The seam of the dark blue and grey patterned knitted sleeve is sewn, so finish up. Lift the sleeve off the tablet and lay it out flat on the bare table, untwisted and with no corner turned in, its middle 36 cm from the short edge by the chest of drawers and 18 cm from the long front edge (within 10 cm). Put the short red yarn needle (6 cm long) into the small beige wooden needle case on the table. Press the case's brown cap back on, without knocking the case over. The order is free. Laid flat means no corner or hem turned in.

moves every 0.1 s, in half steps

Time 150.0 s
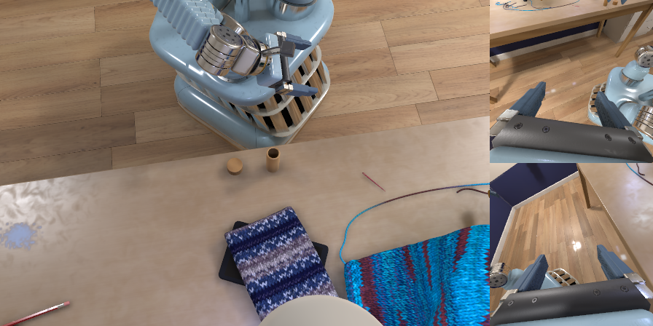C567 R526730403578559522511522403094e436705457 L614724511478564426408513538094e551703575

R498498500 L498498500
R502498494500502500500
R509498486498506500460
R517498469496512500460 L500496502
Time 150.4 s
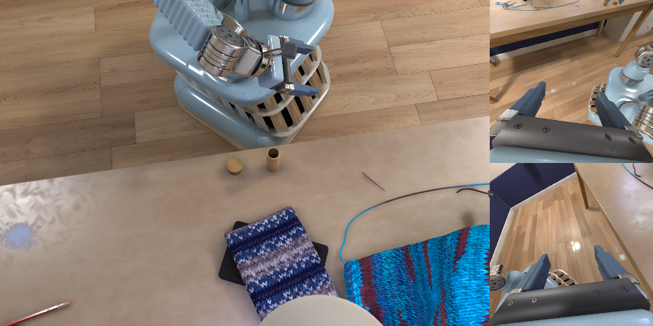C567 R527730401578559519508521403077e437705456 L613724511478564426408513538094e551703575

R528500449494518500460
R541502428492522500465
R552502414490526500500
R556504404490528500500
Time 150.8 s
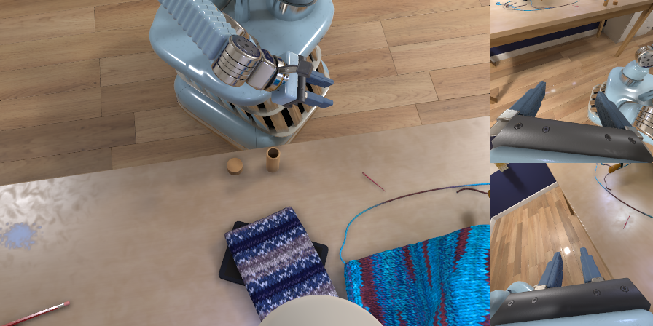C567 R537731386580560503492516402035e443703451 L614724511478564426408513538094e551703575

R556508402490528500500
R558510400488528500500
R556512400488530500500
R552516406488532500500
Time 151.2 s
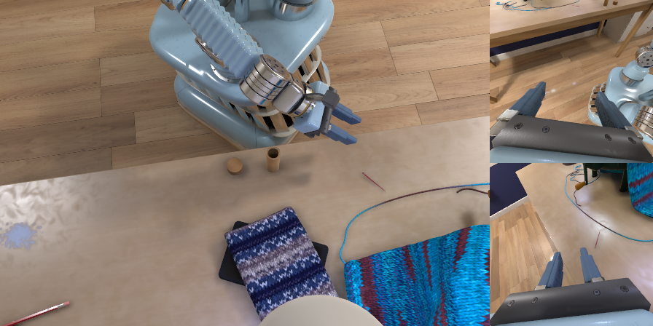C567 R549734365578560483472509404035e454702441 L614724511478564426408513538094e551703575

R548520414488534500500
R539522426488532500500
R528522445490528500500
R515516465492522500500
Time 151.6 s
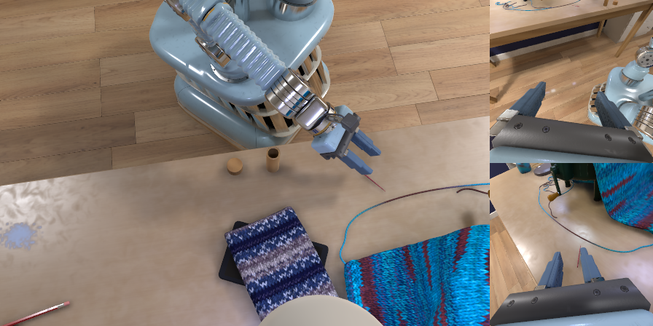C567 R556739351572559463453502412035e461702434 L614724511478564426408513538094e551703575

R509510480494516500500
R502504492
R500500498498504500500
hold
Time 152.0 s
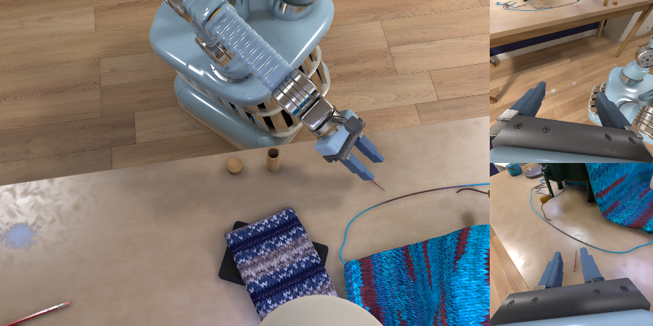C567 R557741349570558458448500414035e462702433 L614724511478564426408513538094e551703575

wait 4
R498496502
R496494502
hold
hold
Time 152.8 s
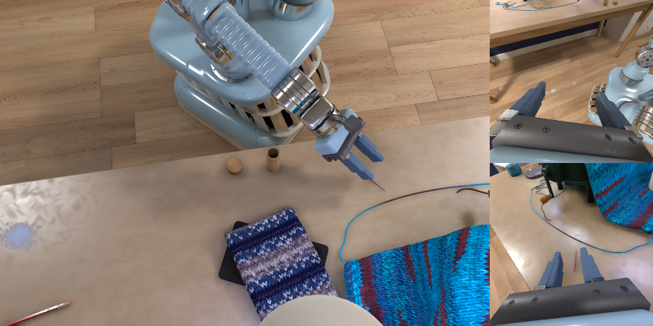C567 R557740350570558458448500414035e462702434 L614724511478564426408513538094e551703575

hold
R502508498
R502520494
R502526494
R500524498
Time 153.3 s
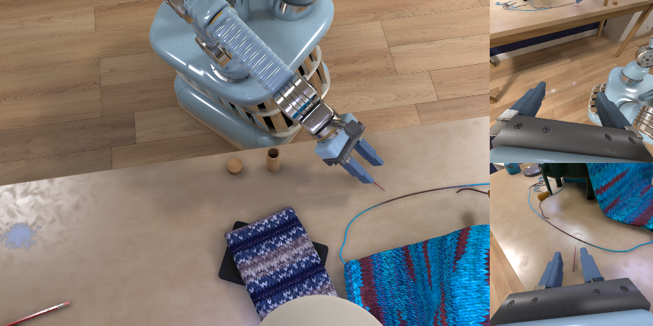C567 R557744349570558458448500414035e463703433 L614724511478564426408513538094e551703575

R500514500
hold
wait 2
R500500500
R500504500
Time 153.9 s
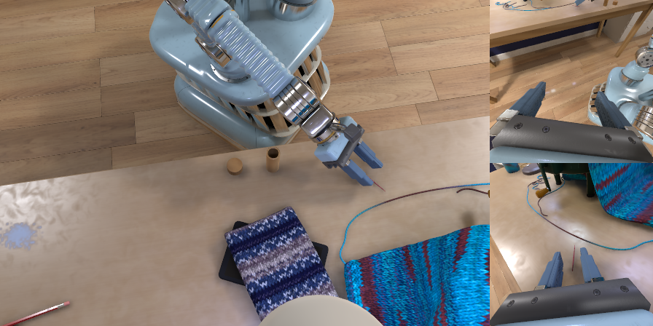C567 R558746348570558458448500414035e463703432 L614724511478564426408513538094e551703575

R498506502
R498506502
R498504502
R500506500
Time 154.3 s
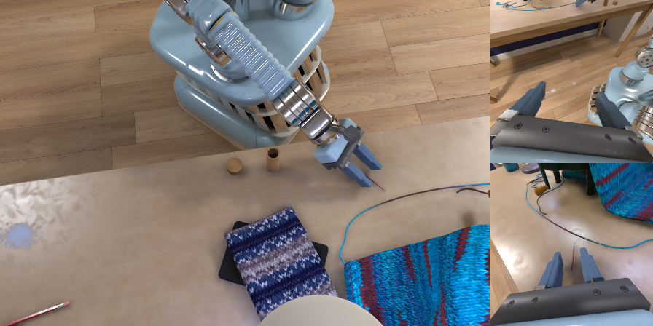C567 R558748348570558458448500414035e463703432 L614724511478564426408513538094e551703575

R500506500
R498506502
R498504502
R498496500
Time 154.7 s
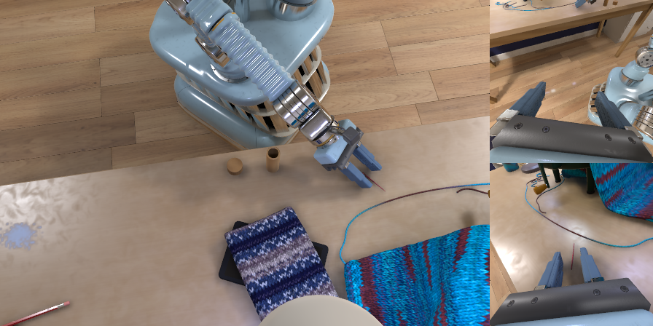C567 R558749348570557457448500415035e463703432 L614724511478564426408513538094e551703575

hold
hold
R500498502
hold
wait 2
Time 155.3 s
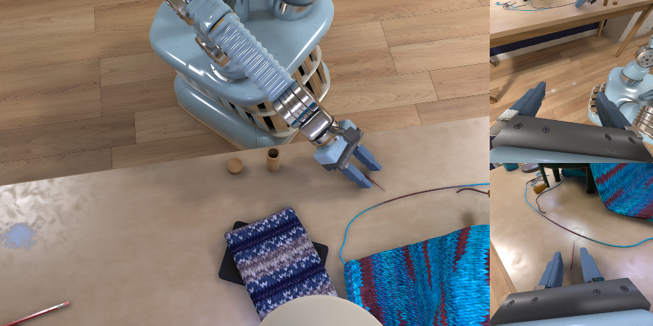C567 R558749348570558458448500415035e463703432 L614724511478564426408513538094e551703575

R498500502500500500465
hold
hold
hold
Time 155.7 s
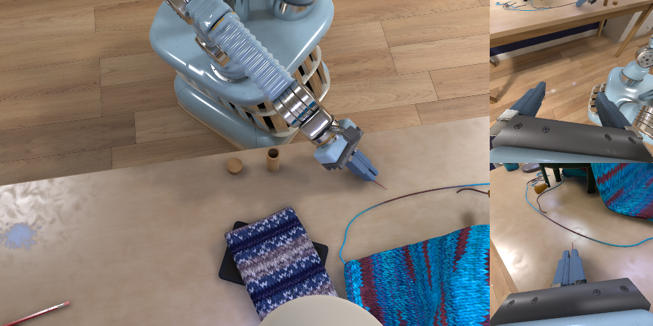C567 R558749349570557458448500414002e463703432 L614724511478564426408513538094e551703575

hold
hold
R494494500500500502500
R490486502498498504500
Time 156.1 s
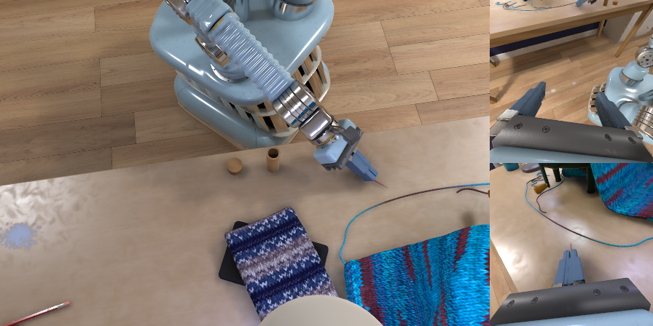C567 R558749349570558458448500414001e463703432 L614724511478564426408513538094e551703575

R484476503496492510500
R480470507495488514500
R478468509495484520500
R476468509493482526500
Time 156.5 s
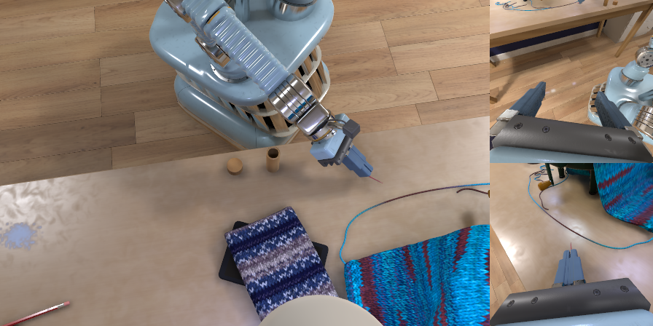C567 R554745349568562460454494412001e462702433 L614724511478564426408513538094e551703575

R472470509493480530500
R468472509493478530500
R466472509493478530500
R466472509493478530500
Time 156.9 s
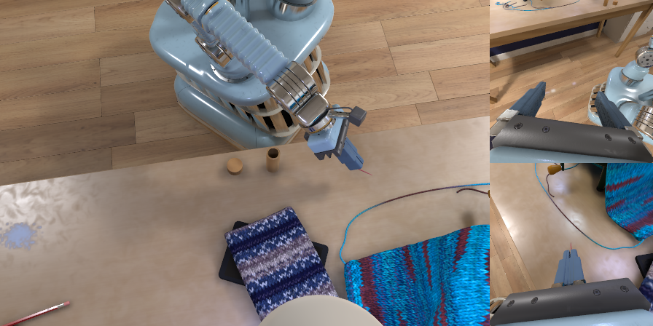C567 R548739351558574467473480406001e463703433 L614724511478564426408513538094e551703575

R466472511493478530500
R466474511493478530500
R464474509491478530500
R464474509491478530500
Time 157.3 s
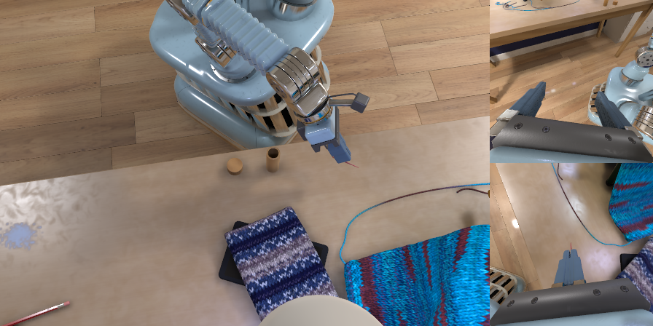C567 R540734353546584471493470405001e465703431 L614724511478564426408513538094e551703575

R462474510493478530500
R462476510493478530500
R462478508493478530500
R462478508493478530500
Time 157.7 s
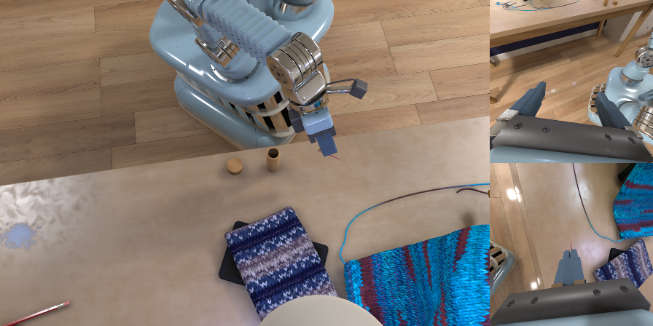C567 R533730355534590472512466407001e467703430 L614724511478564426408513538094e551703575

R462478508493478530500
R462478508493478530500
R462480506491478530500
R464482507491478530500
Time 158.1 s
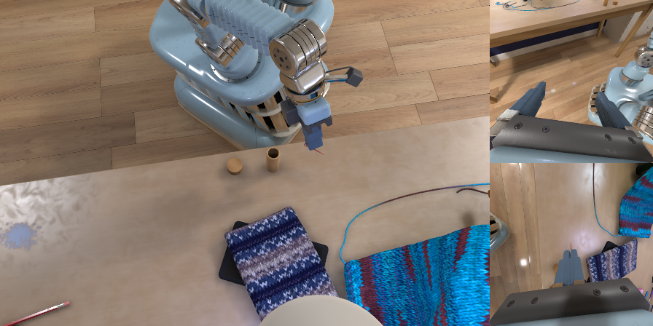C567 R525725356517594470537466414001e468703430 L614724511478564426408513538094e551703575

R464482507493478530500
R466484507493480530500
R466486507493480530500
R468486507491478530500
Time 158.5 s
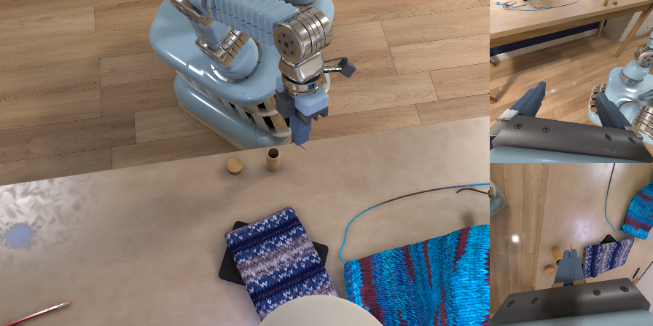C567 R518722358502594466557471423001e469703430 L614724511478564426408513538094e551703575

R470488505493478530500
R472488503493478530500
R474490503493478530500
R474492503491478530500
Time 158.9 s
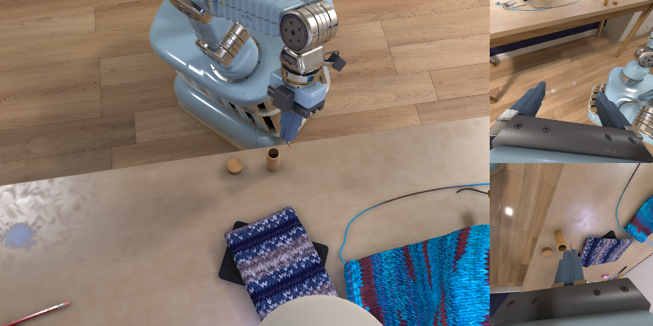C567 R512720358488591460574481435001e468702432 L614724511478564426408513538094e551703575

R478496503491478530500
R482498501493480530500
R486502501493482526500
R488504502495486520500
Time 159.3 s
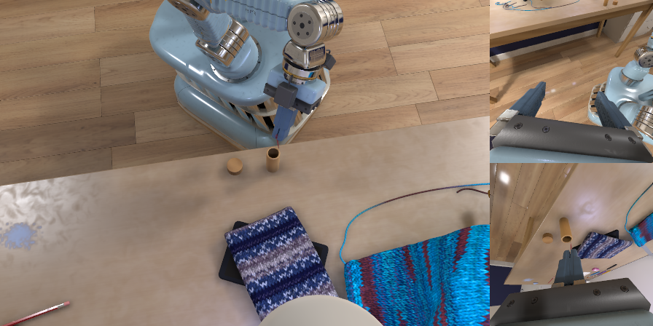C567 R508721358476585452585495448001e466702434 L614724511478564426408513538094e551703575

R490504502497490514500
R494504500498494508500
R496500500498496504500
hold
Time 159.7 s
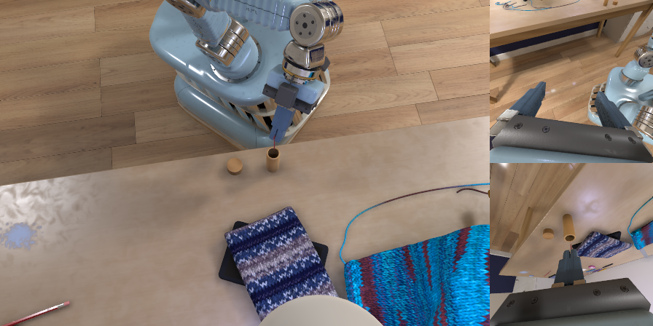C567 R507722358473582449588500452001e464701435 L614724511478564426408513538094e551703575

hold
R498504500
R496512500
R496520500
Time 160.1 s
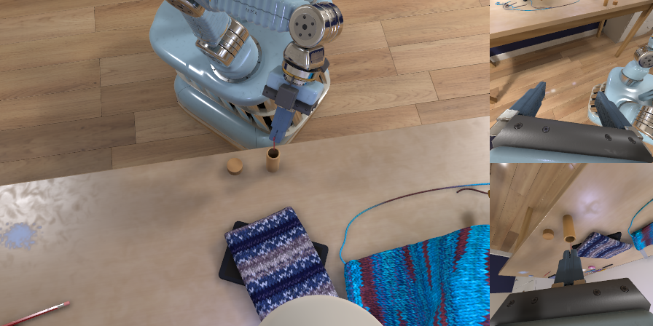C567 R507723358473582449588500453001e464701435 L614724511478564426408513538094e551703575

R496528500
R498534500
R498534500
R498524500
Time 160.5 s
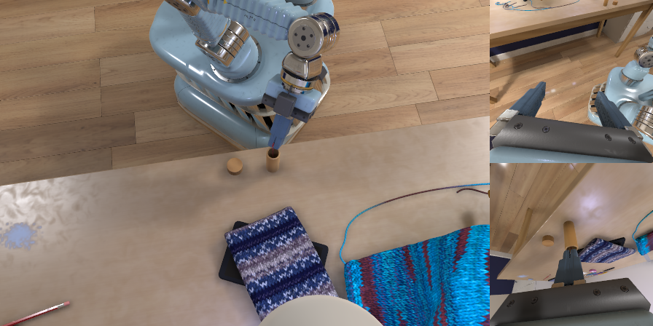C567 R506730358473582449588500453001e462701436 L614724511478564426408513538094e551703575

R498514500
R498506502
R498500500500500500519
hold
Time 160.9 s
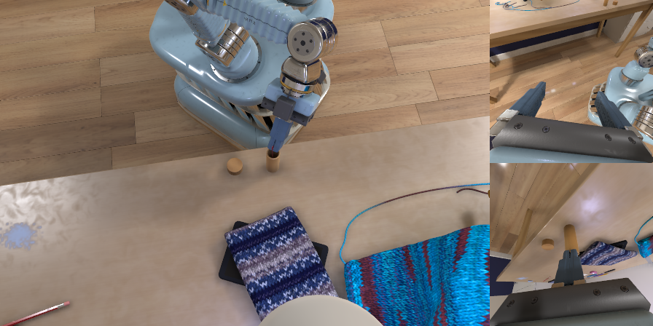C567 R506732358473582449588500453005e461701437 L614724511478564426408513538094e551703575

hold
hold
R500498502
hold
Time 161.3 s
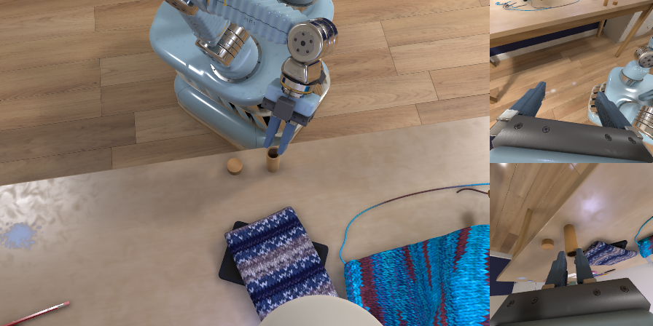C567 R506732358473582449588500452020e461701436 L614724511478564426408513538094e551703575

hold
hold
R496492500500502498500
R496486500500504494540
R494482502500508490540
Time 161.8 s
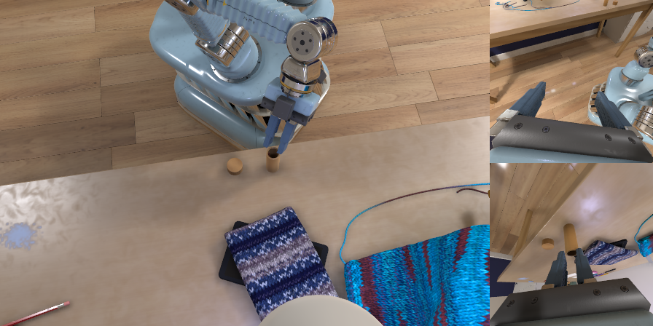C567 R506731358473582450587499451027e461701436 L614724511478564426408513538094e551703575

R492482502503512486535
R492486502503518480500
R492490502503522474500
R490492502503522472500
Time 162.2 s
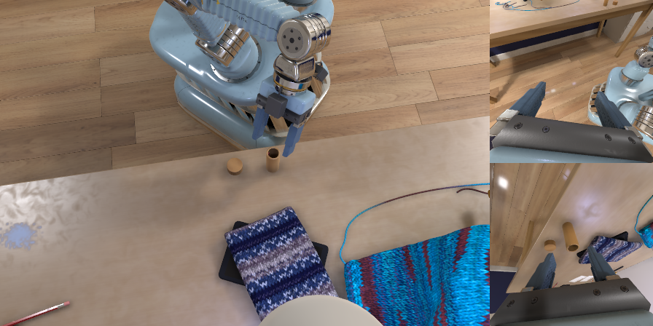C567 R505729358479586454580488441062e461701437 L614724511478564426408513538094e551703575

R490494502505522472500
R490496502505524470500
R488498500503524470500
R488500500503524472500
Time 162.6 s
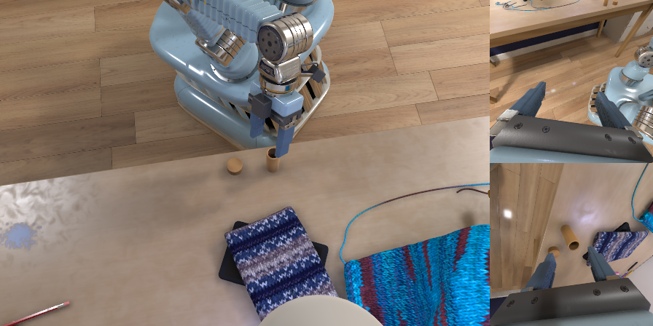C567 R503729358491591459565475428062e458701438 L614724511478564426408513538094e551703575

R488502502503524472500
R488502502503524470500
R486502501503524470500
R486504499505524472500
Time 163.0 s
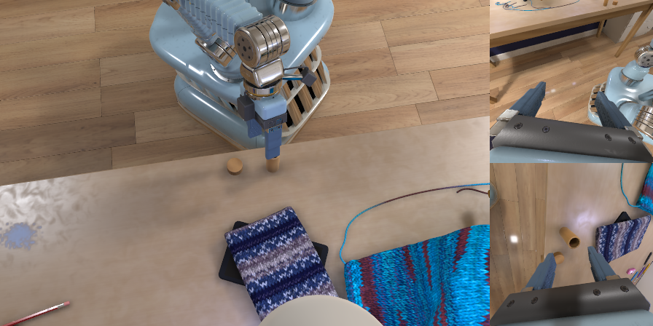C567 R501730358503593463545465418062e454701441 L614724511478564426408513538094e551703575

R486504499503524472500
R484504497503524470500
R484504499503522470500
R486506499505522470500
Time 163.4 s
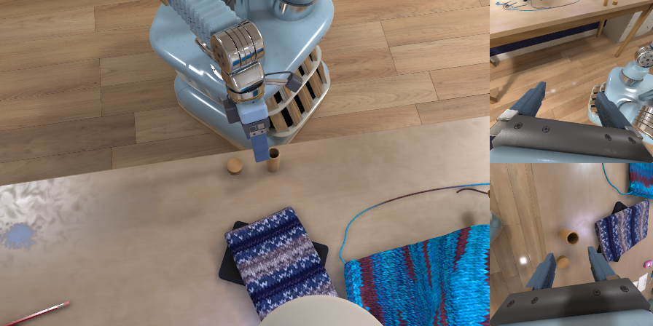C567 R498731357516592464523461411062e450702444 L614724511478564426408513538094e551703575

R486506499503524470500
R484508497503524472500
R484508499503524472500
R486508499505524470500
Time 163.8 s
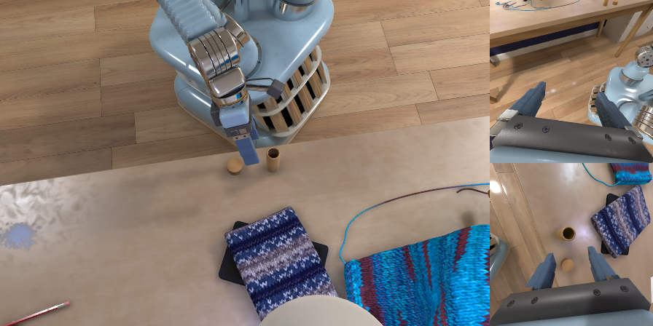C567 R495733357528588462499461408062e446702449 L614724511478564426408513538094e551703575

R484508497505524470500
R484508497503524472500
R486508497503524472500
R488506500503524472500
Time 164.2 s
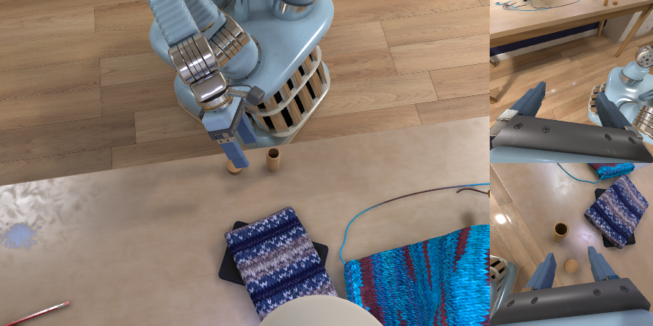C567 R492736356539582459475467409062e442703453 L614724511478564426408513538094e551703575

R488508498503524472500
R488508498503522472500
R488508498503522470500
R490508498503524470500
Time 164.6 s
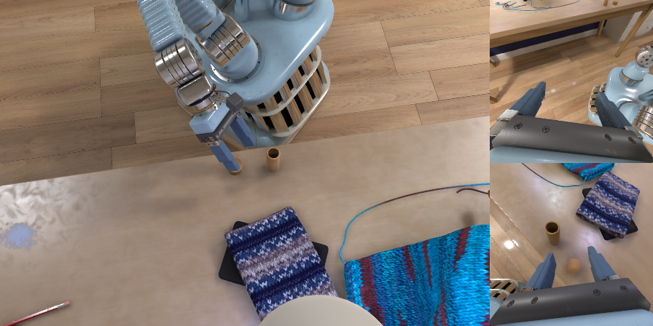C567 R490738355548574454454477414062e438704458 L614724511478564426408513538094e551703575

R490508498503524470500
R492508498505524472500
R492508498505522472500
R494508498503520476500
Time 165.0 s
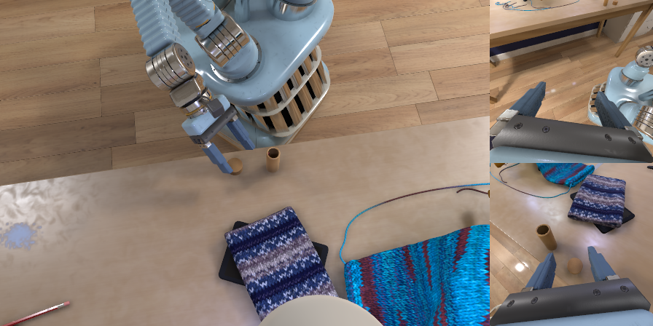C567 R488740355554566447436491423062e435705462 L614724511478564426408513538094e551703575

R494508500501516480500
R496506500501512486500
R498504500502508492500
hold
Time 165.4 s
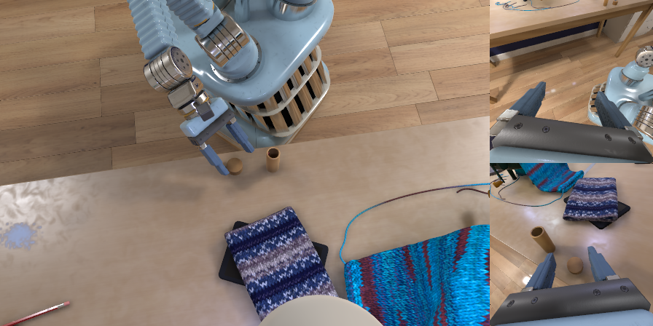C567 R488742354556560443429500430062e434706465 L614724511478564426408513538094e551703575

R500498500500500498500
hold
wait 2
R498498502
hold
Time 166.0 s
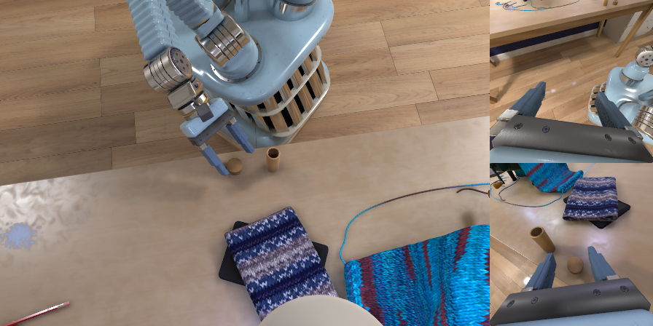C567 R488742354556560443429500430062e434706465 L614724511478564426408513538094e551703575

R498502500
R498510498
R496520498
R496526500
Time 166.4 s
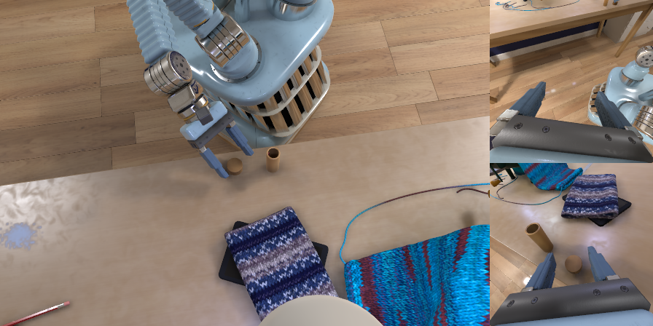C567 R487745354556560443429500430062e433706464 L614724511478564426408513538094e551703575

R498524500
R498514500
R498506500
hold
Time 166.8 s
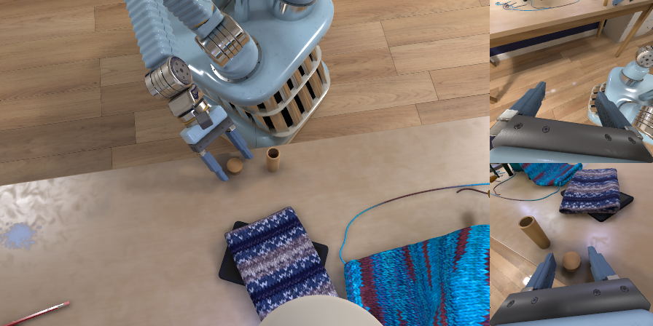C567 R487749354556560443429500430062e432707464 L614724511478564426408513538094e551703575

R500498502
R500498502500500500460
R500498500500500500460
R500496500500500500460
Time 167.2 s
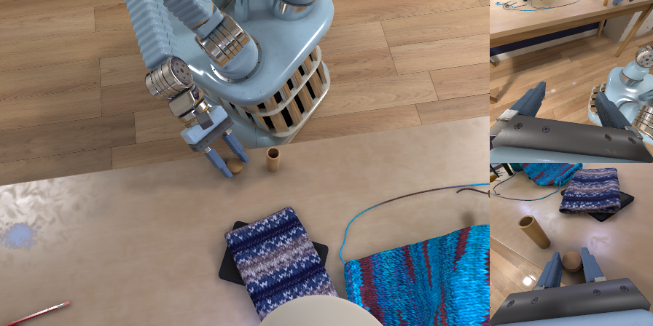C567 R487749354556560443429500430034e433707464 L614724511478564426408513538094e551703575

R498496500500500500461
hold
hold
R500498502
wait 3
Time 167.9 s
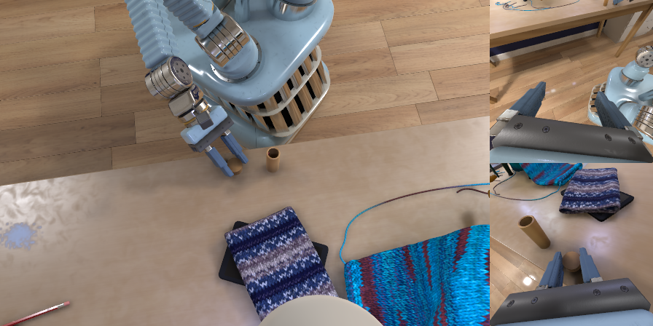C567 R487749354556560443429500430033e433707464 L614724511478564426408513538094e551703575

R502482502
R506464504
R516440509e508496508
R527424513
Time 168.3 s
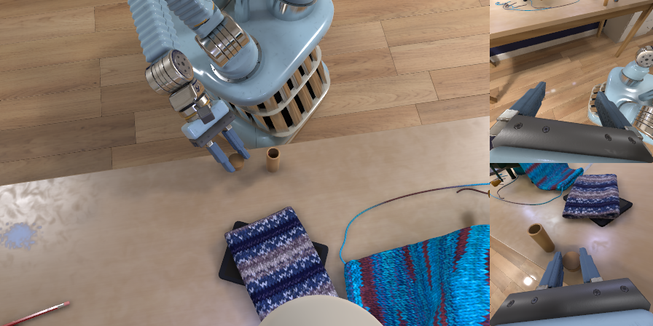C567 R489743355556560443429500430033e434706465 L614724511478564426408513538094e551703575

R543424524
R553436528
R549458526
R537476520
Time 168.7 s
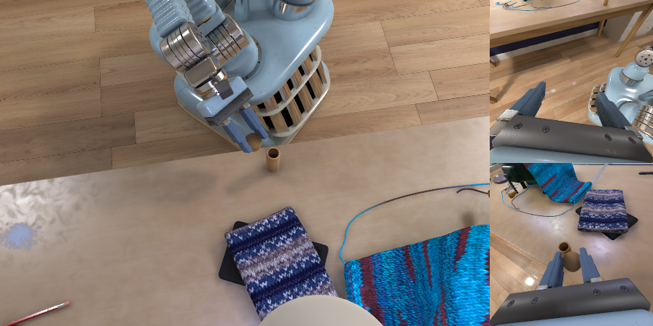C567 R497730359556560443429500430033e438704467 L614724511478564426408513538094e551703575

R520490511
hold
hold
hold
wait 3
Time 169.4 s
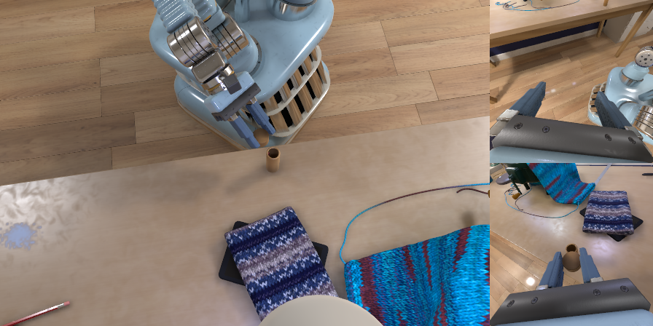C567 R501729361556560443429500430033e439704468 L614724511478564426408513538094e551703575

R500498498496500498500
R504500494492500494500
R506498492490500492500
R508498492490500490500
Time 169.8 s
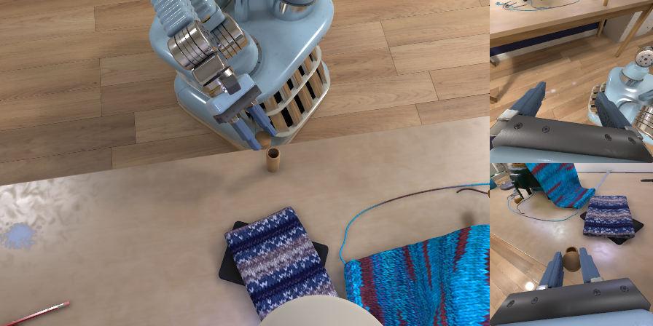C567 R502729360558556441429500430033e437704468 L614724511478564426408513538094e551703575

R508498492488500490500
R508500492488500490500
R508498492488500490500
R508498492488500490500
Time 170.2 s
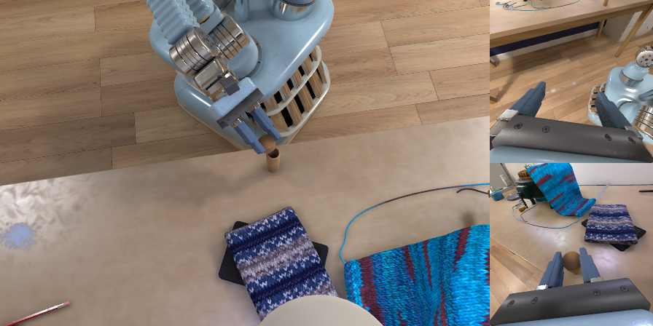C567 R504729358562546437429500430033e434706468 L614724511478564426408513538094e551703575

R506500492490500490500
R506500492492500492500
R506500492494500494500
R506498492496500496500
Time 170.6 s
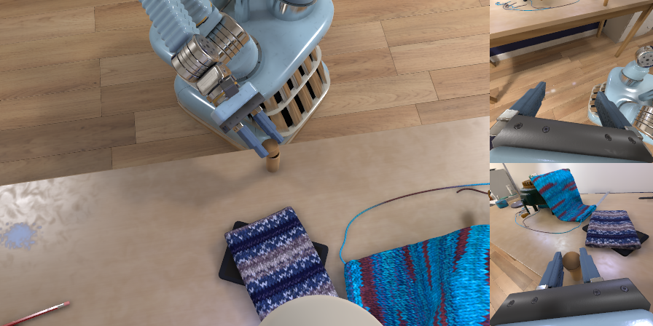C567 R506730356565538434429500430033e431708466 L614724511478564426408513538094e551703575

R506498492
R506498494
R504500494
R504500496504500504500
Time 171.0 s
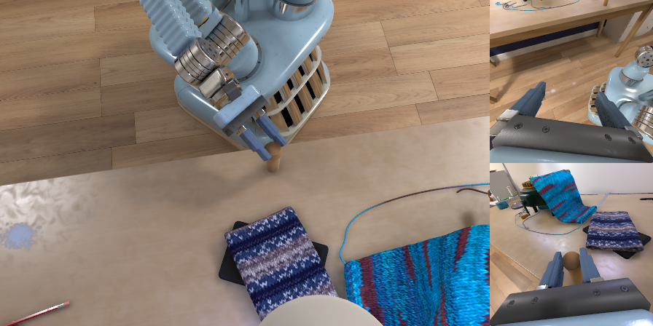C567 R507730355565538434429500430033e431707464 L614724511478564426408513538094e551703575

R502500498510500508500
R500502500513500515500
R500504500517500517500
R502504498519500519500
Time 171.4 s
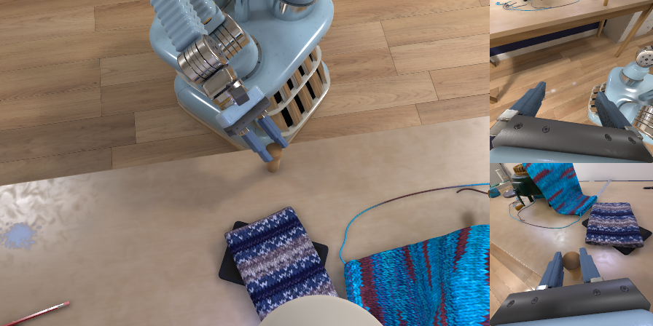C567 R508731354560551439429500430033e438704463 L614724511478564426408513538094e551703575

R500506500517500517500
R498508502511502512500
R496508502
R498508502
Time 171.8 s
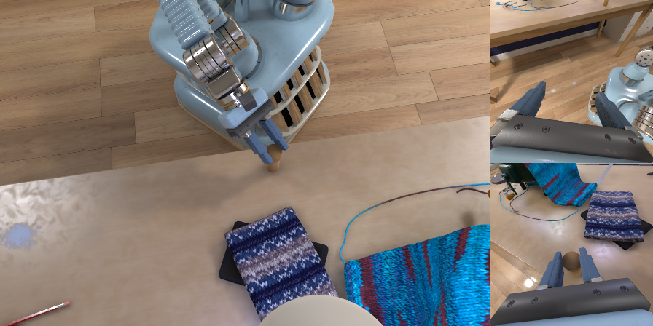C567 R507733354556560442428499430033e443702461 L614724511478564426408513538094e551703575

R498508502
R500508502
R500506500
R498510500
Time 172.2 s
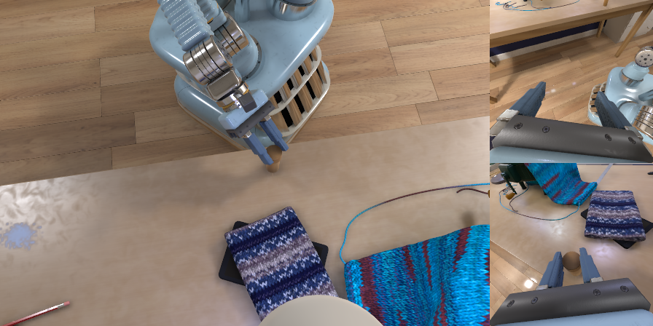C567 R508735354556559442428499430033e442702461 L614724511478564426408513538094e551703575

R500512500502498500500
R500514498
R500514498
hold
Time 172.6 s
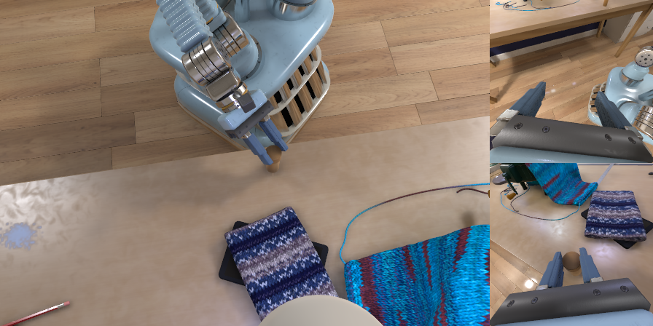C567 R507735354557559442429500430033e442702461 L614724512478564426408513538094e551703575

hold
R500506500
R498500500
hold
R498500500502500502523
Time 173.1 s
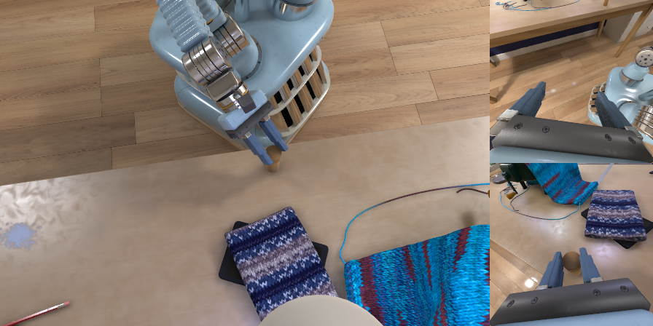C567 R507735354557559443429500430033e442702461 L614724511478564426408513538094e551703575

hold
hold
hold
hold
hold
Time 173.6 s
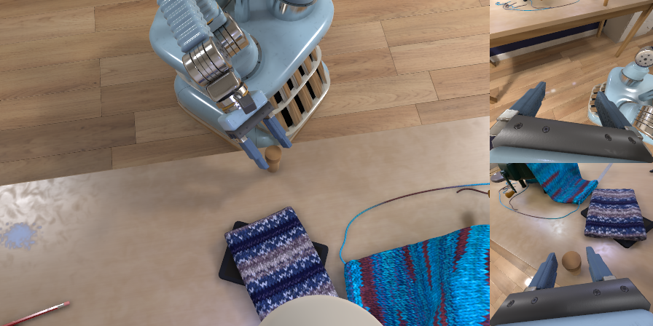C567 R507735354556560443429500430056e442702461 L614724511478564426408513538094e551703575

R498484502
R498470500
R498448496
R498428488500502498500e507498484
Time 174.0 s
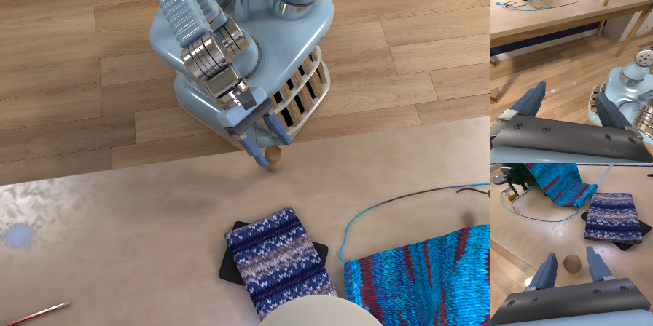C567 R507730354556560443429500430056e443702460 L614724511478564426408513538094e551703575

R495410476500504498500
R494404462498504500500
R490416442498508500500
R489436425498510498500
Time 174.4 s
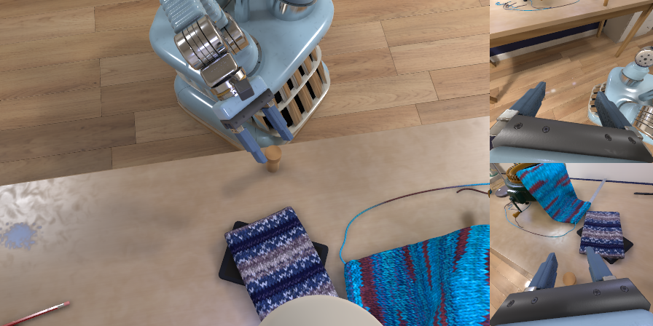C567 R506713348555560441427499431056e448701452 L614724511478564426408513538094e551703575

R487472415498512498500
R486504409496512498500
R486538413496512498500
R487564425498512498500
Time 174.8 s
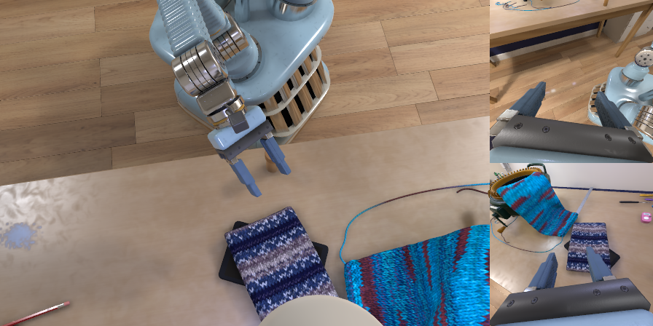C567 R504711328550559436421500438056e456702439 L614724511478564426408513538094e551703575

R490586444498510498500
R492596458498510498500
R493590474498508500500
R495578484498506500500
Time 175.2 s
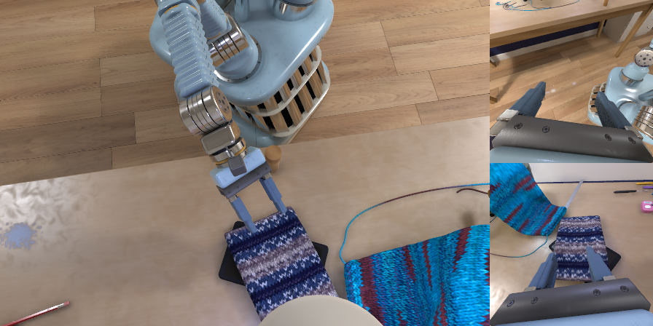C567 R503730318546558433417500444056e457703435 L614724511478564426408513538094e551703575

R496556492
R496538498
R498516502500502500500
hold
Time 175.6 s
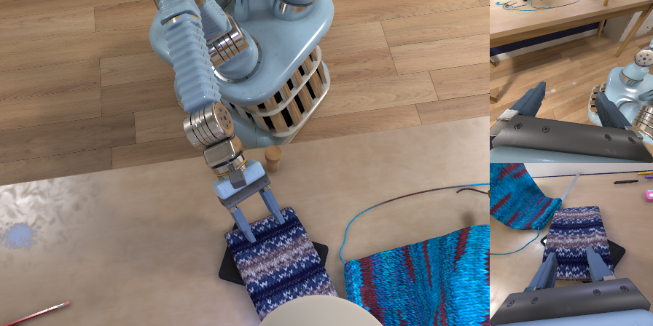C567 R502740317545557431416500445056e457703435 L614724511478564426408513538094e551703575

hold
hold
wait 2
R502496500
hold
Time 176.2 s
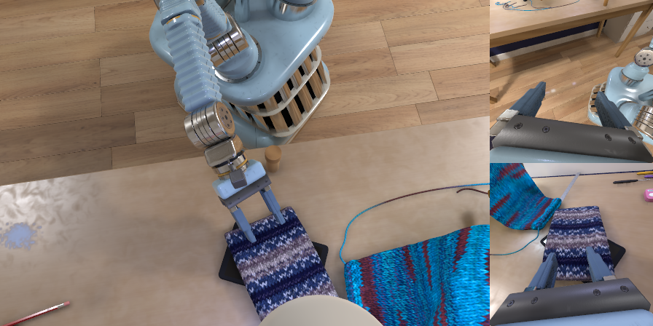C567 R502739317545557431416500445056e457703435 L614724511478564426408513538094e551703575

hold
hold
R498500502
R498504502
R498506502
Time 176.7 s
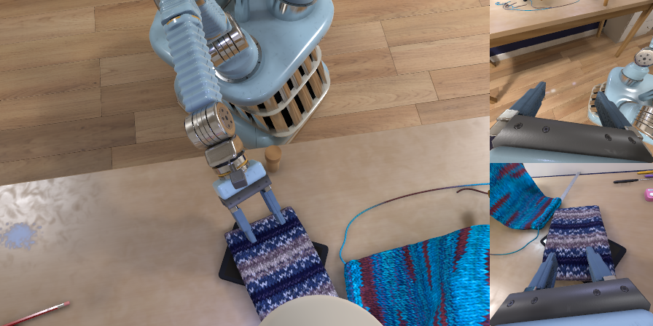C567 R502740317545557431416500445056e457703435 L614724511478564426408513538094e551703575

R500508502
R500508500
R498508500
R498508502
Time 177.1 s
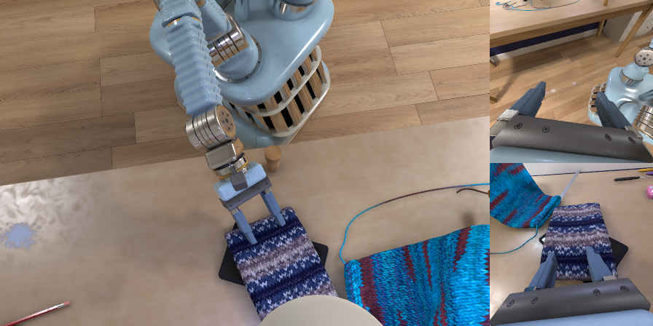C567 R502742317545557431416500445056e457703435 L614724511478564426408513538094e551703575

R498508502
R500508502
R500508500
R500510500
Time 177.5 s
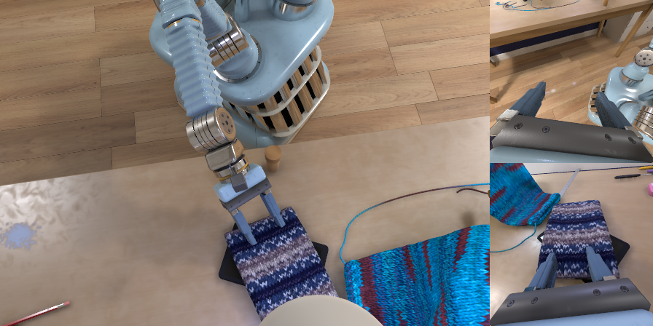C567 R502744317545557431416500446056e457703435 L614724511478564426408513538094e551703575

R500496502
hold
hold
R498498500
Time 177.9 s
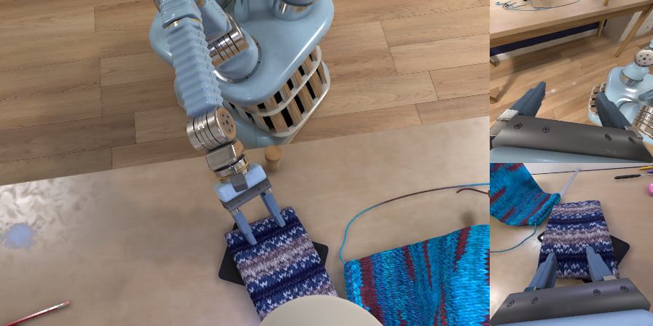C567 R503744317545557431416500446056e457703435 L614724511478564426408513538094e551703575

hold
hold
R500502502
R500504502500500500490
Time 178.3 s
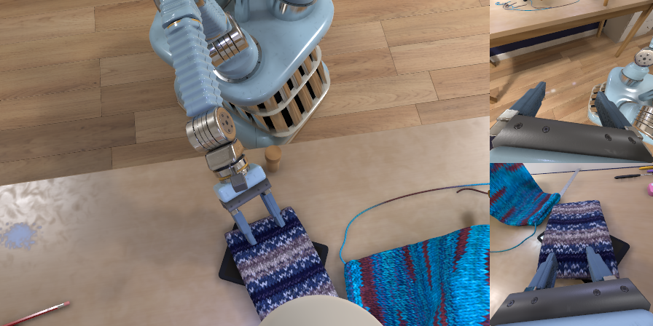C567 R502744317545557431416500445056e457703435 L614724511478564426408513538094e551703575

R498504500500500500490
R500502500500500500490
R500502500500500500490
R500502502502500500490
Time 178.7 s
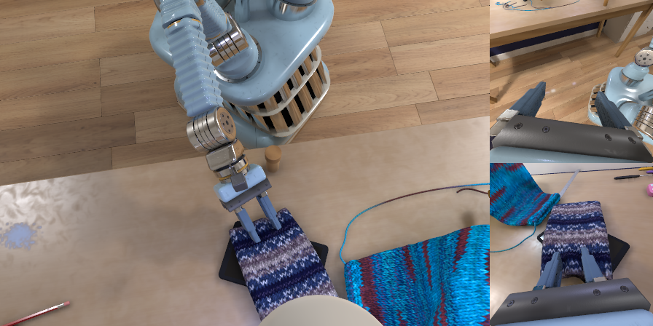C567 R502745317544557431416499446036e457703435 L614724511478564426408513538094e551703575

R498502502502500500490
R498502500502500500490
R498502500500500500490
R498502500500500500490
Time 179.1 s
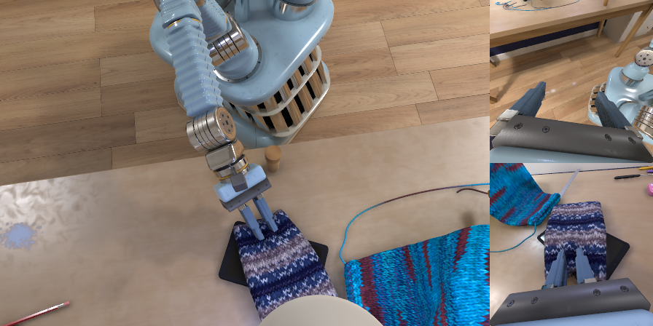C567 R502744317545557431416500446020e457703435 L614724511478564426408513538094e551703575

R500504500502498500490
R500504500502498500490
R498502500502500500492
R498502500500500500492
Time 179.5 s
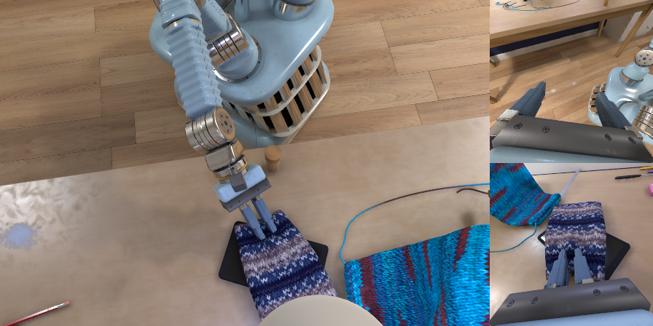C567 R502744317545557431416500445016e457703435 L614724511478564426408513538094e551703575

R500504500500500500492
hold
hold
R500492500
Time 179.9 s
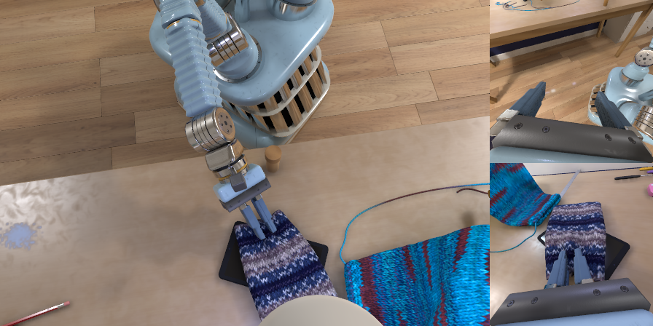C567 R502744317545556431416500445016e457703435 L614724511478564426408513538094e551703575

R500476498500502500500
R500452494498504500500
R500426490494506498500
R503406486492508496500
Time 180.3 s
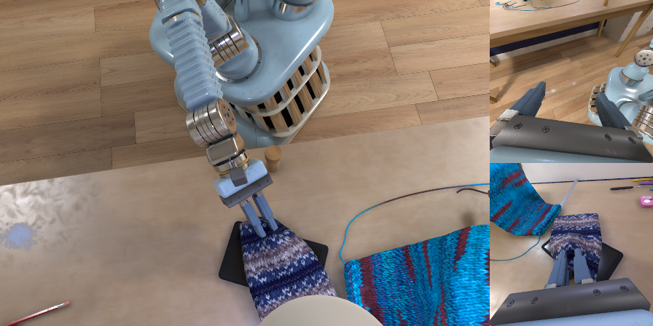C567 R503734315544555429415500448015e457703435 L614724511478564426408513538094e551703575

R501394480490510496500
R497388474488512496500
R491388468486514493500
R480394461486516493500
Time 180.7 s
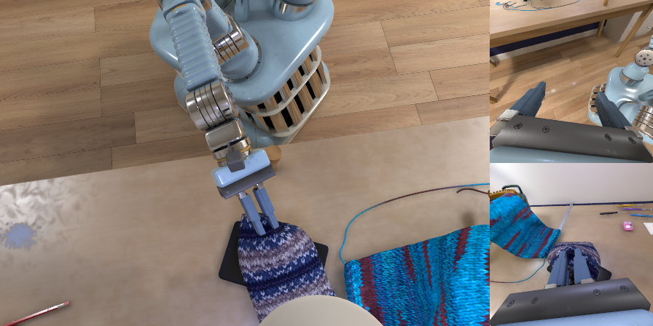C567 R502712309539548421411499455015e460704431 L614724511478564426408513538094e551703575

R466404457484516493500
R446416454484516493500
R430430453484516493500
R414450456486516493500
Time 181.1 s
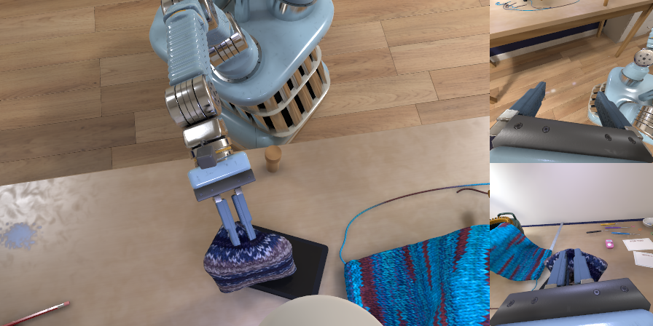C567 R491696299533538414407499464015e464707423 L614724511478564426408513538094e551703575

R403464462488516496500
R399478468490514496500
R399488472492514498500
R403494476496516498500
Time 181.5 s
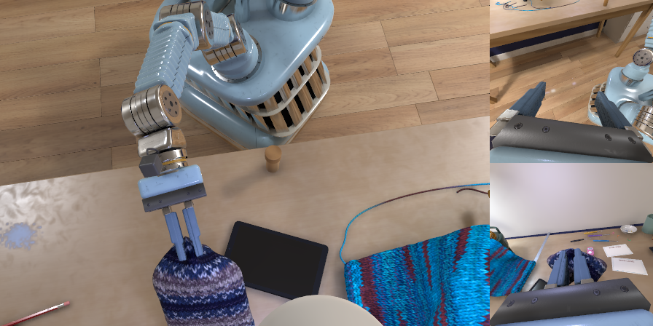C567 R473693293527533409404500471015e462711417 L614724511478564426408513538094e551703575

R405496480498516500500
R405500482498518500500
R404502486498522500500
R410510496500524500500
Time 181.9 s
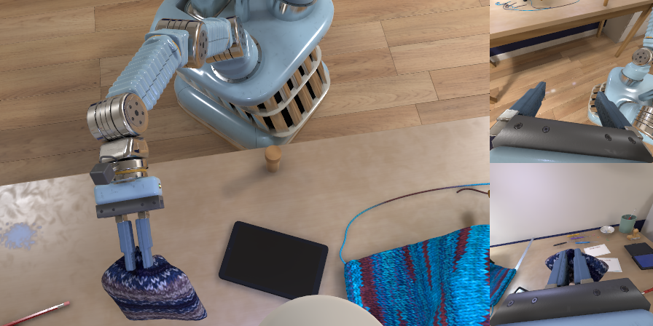C567 R451694289515532406401500485015e459716411 L614724511478564426408513538094e551703575

R418518509500524500500
R435526527500520502500
R456536544502516502500
R477546561506510500500
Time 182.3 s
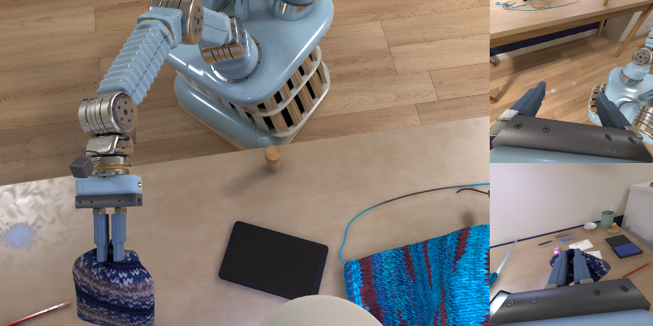C567 R439701295503532405400499497015e456709421 L614724511478564426408513538094e551703575

R493552572512506500500
R503554576516502501500
R509554576518500501500
R507556576518500501500
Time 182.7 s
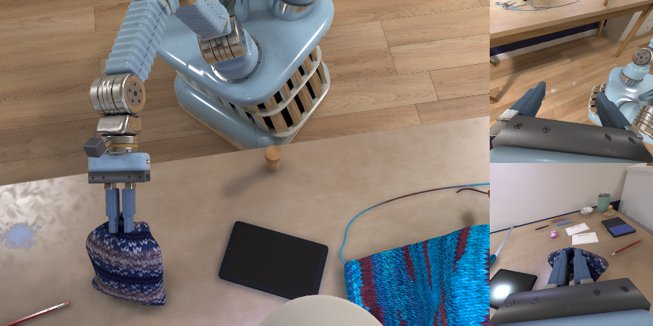C567 R440712310502542409400499497015e454702439 L614724511478564426408513538094e551703575

R507558574518502501500
R507562570520502501500
R505566564520502501500
R504570550518500501500
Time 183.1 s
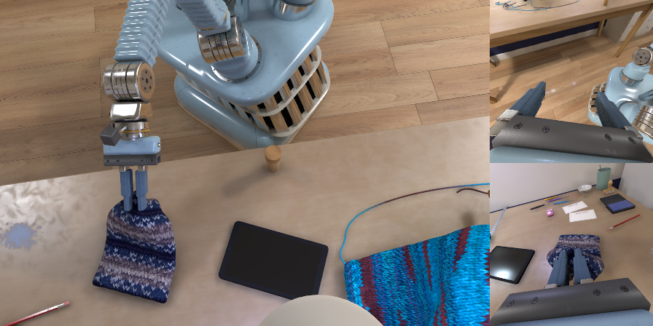C567 R441726324501553415400499498015e453699452 L614724511478564426408513538094e551703575

R503568536514500499500
R499564522510502498500
R497558514506502500500
R498550506
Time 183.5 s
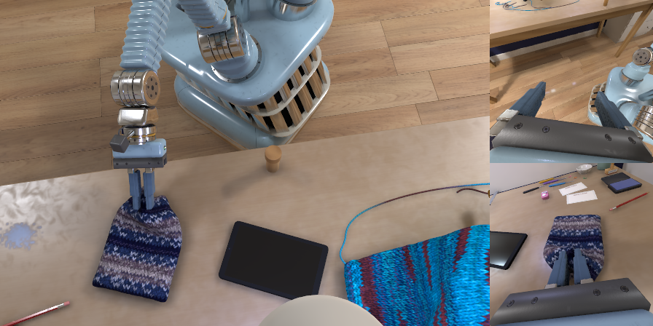C567 R442740329502557418400500498015e453699455 L614724511478564426408513538094e551703575

R498540502
R498526502
R500516502502500500540
R498506500500500500540
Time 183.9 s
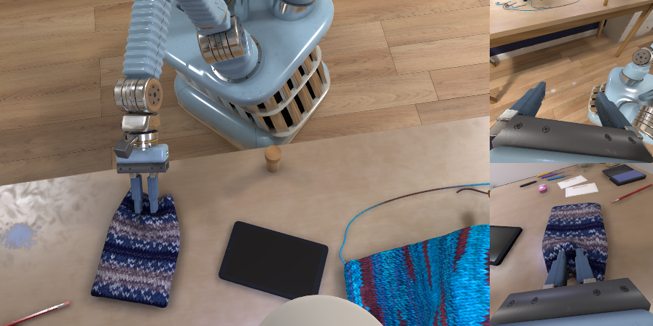C567 R442745329502558418400499498020e452699455 L614724511478564426408513538094e551703575

R498502500500502500540
R498498500500502500536
hold
hold
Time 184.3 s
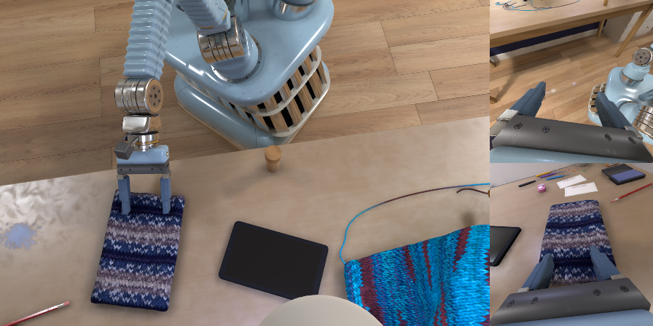C567 R441745328501558418400499498071e452699455 L614724511478564426408513538094e551703575

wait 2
R500486502
R500470504
R500448508
R500430512
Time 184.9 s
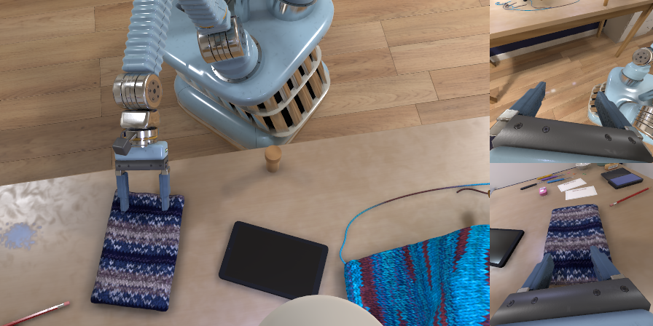C567 R442740329501558418400499498071e453699456 L614724511478564426408513538094e551703575

R499416520e515494517
R499410526e521494519
R499414532
R499428534
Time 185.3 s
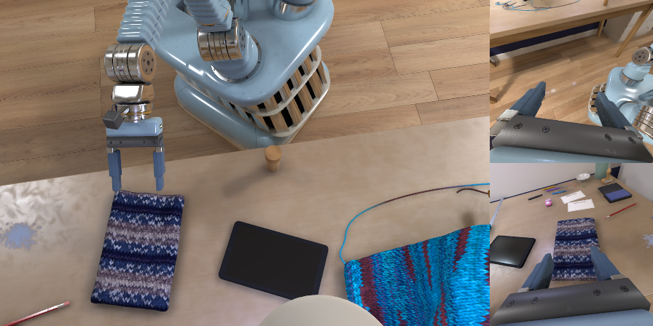C567 R442723334501558419400499498071e456698460 L614724511478564426408513538094e551703575

R499446528
R499466520
R500484510
hold
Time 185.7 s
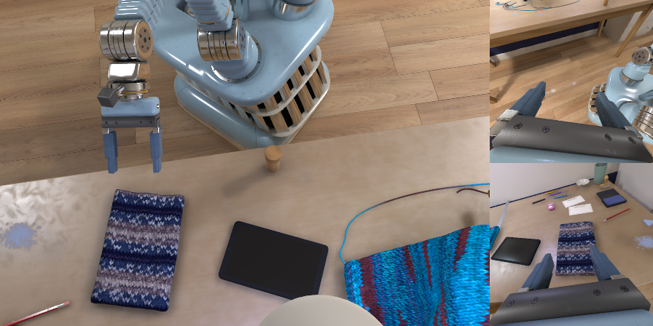C567 R442715338501558418400499498071e457698463 L614724511478564426408513538094e551703575

hold
hold
hold
R498498500
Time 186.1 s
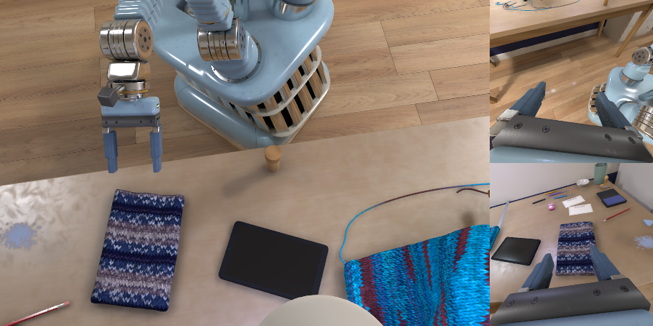C567 R442715338501558418400499498071e457698463 L614724511478564426408513538094e551703575

hold
R498498500
hold
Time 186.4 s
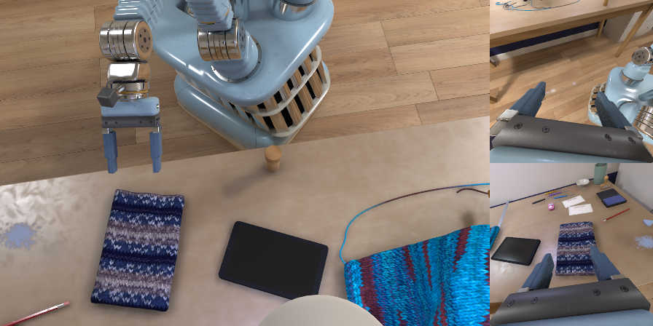C567 R441715338501558418400499498071e457698463 L614724511478564426408513538094e551703575

hold
hold
hold
hold
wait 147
done
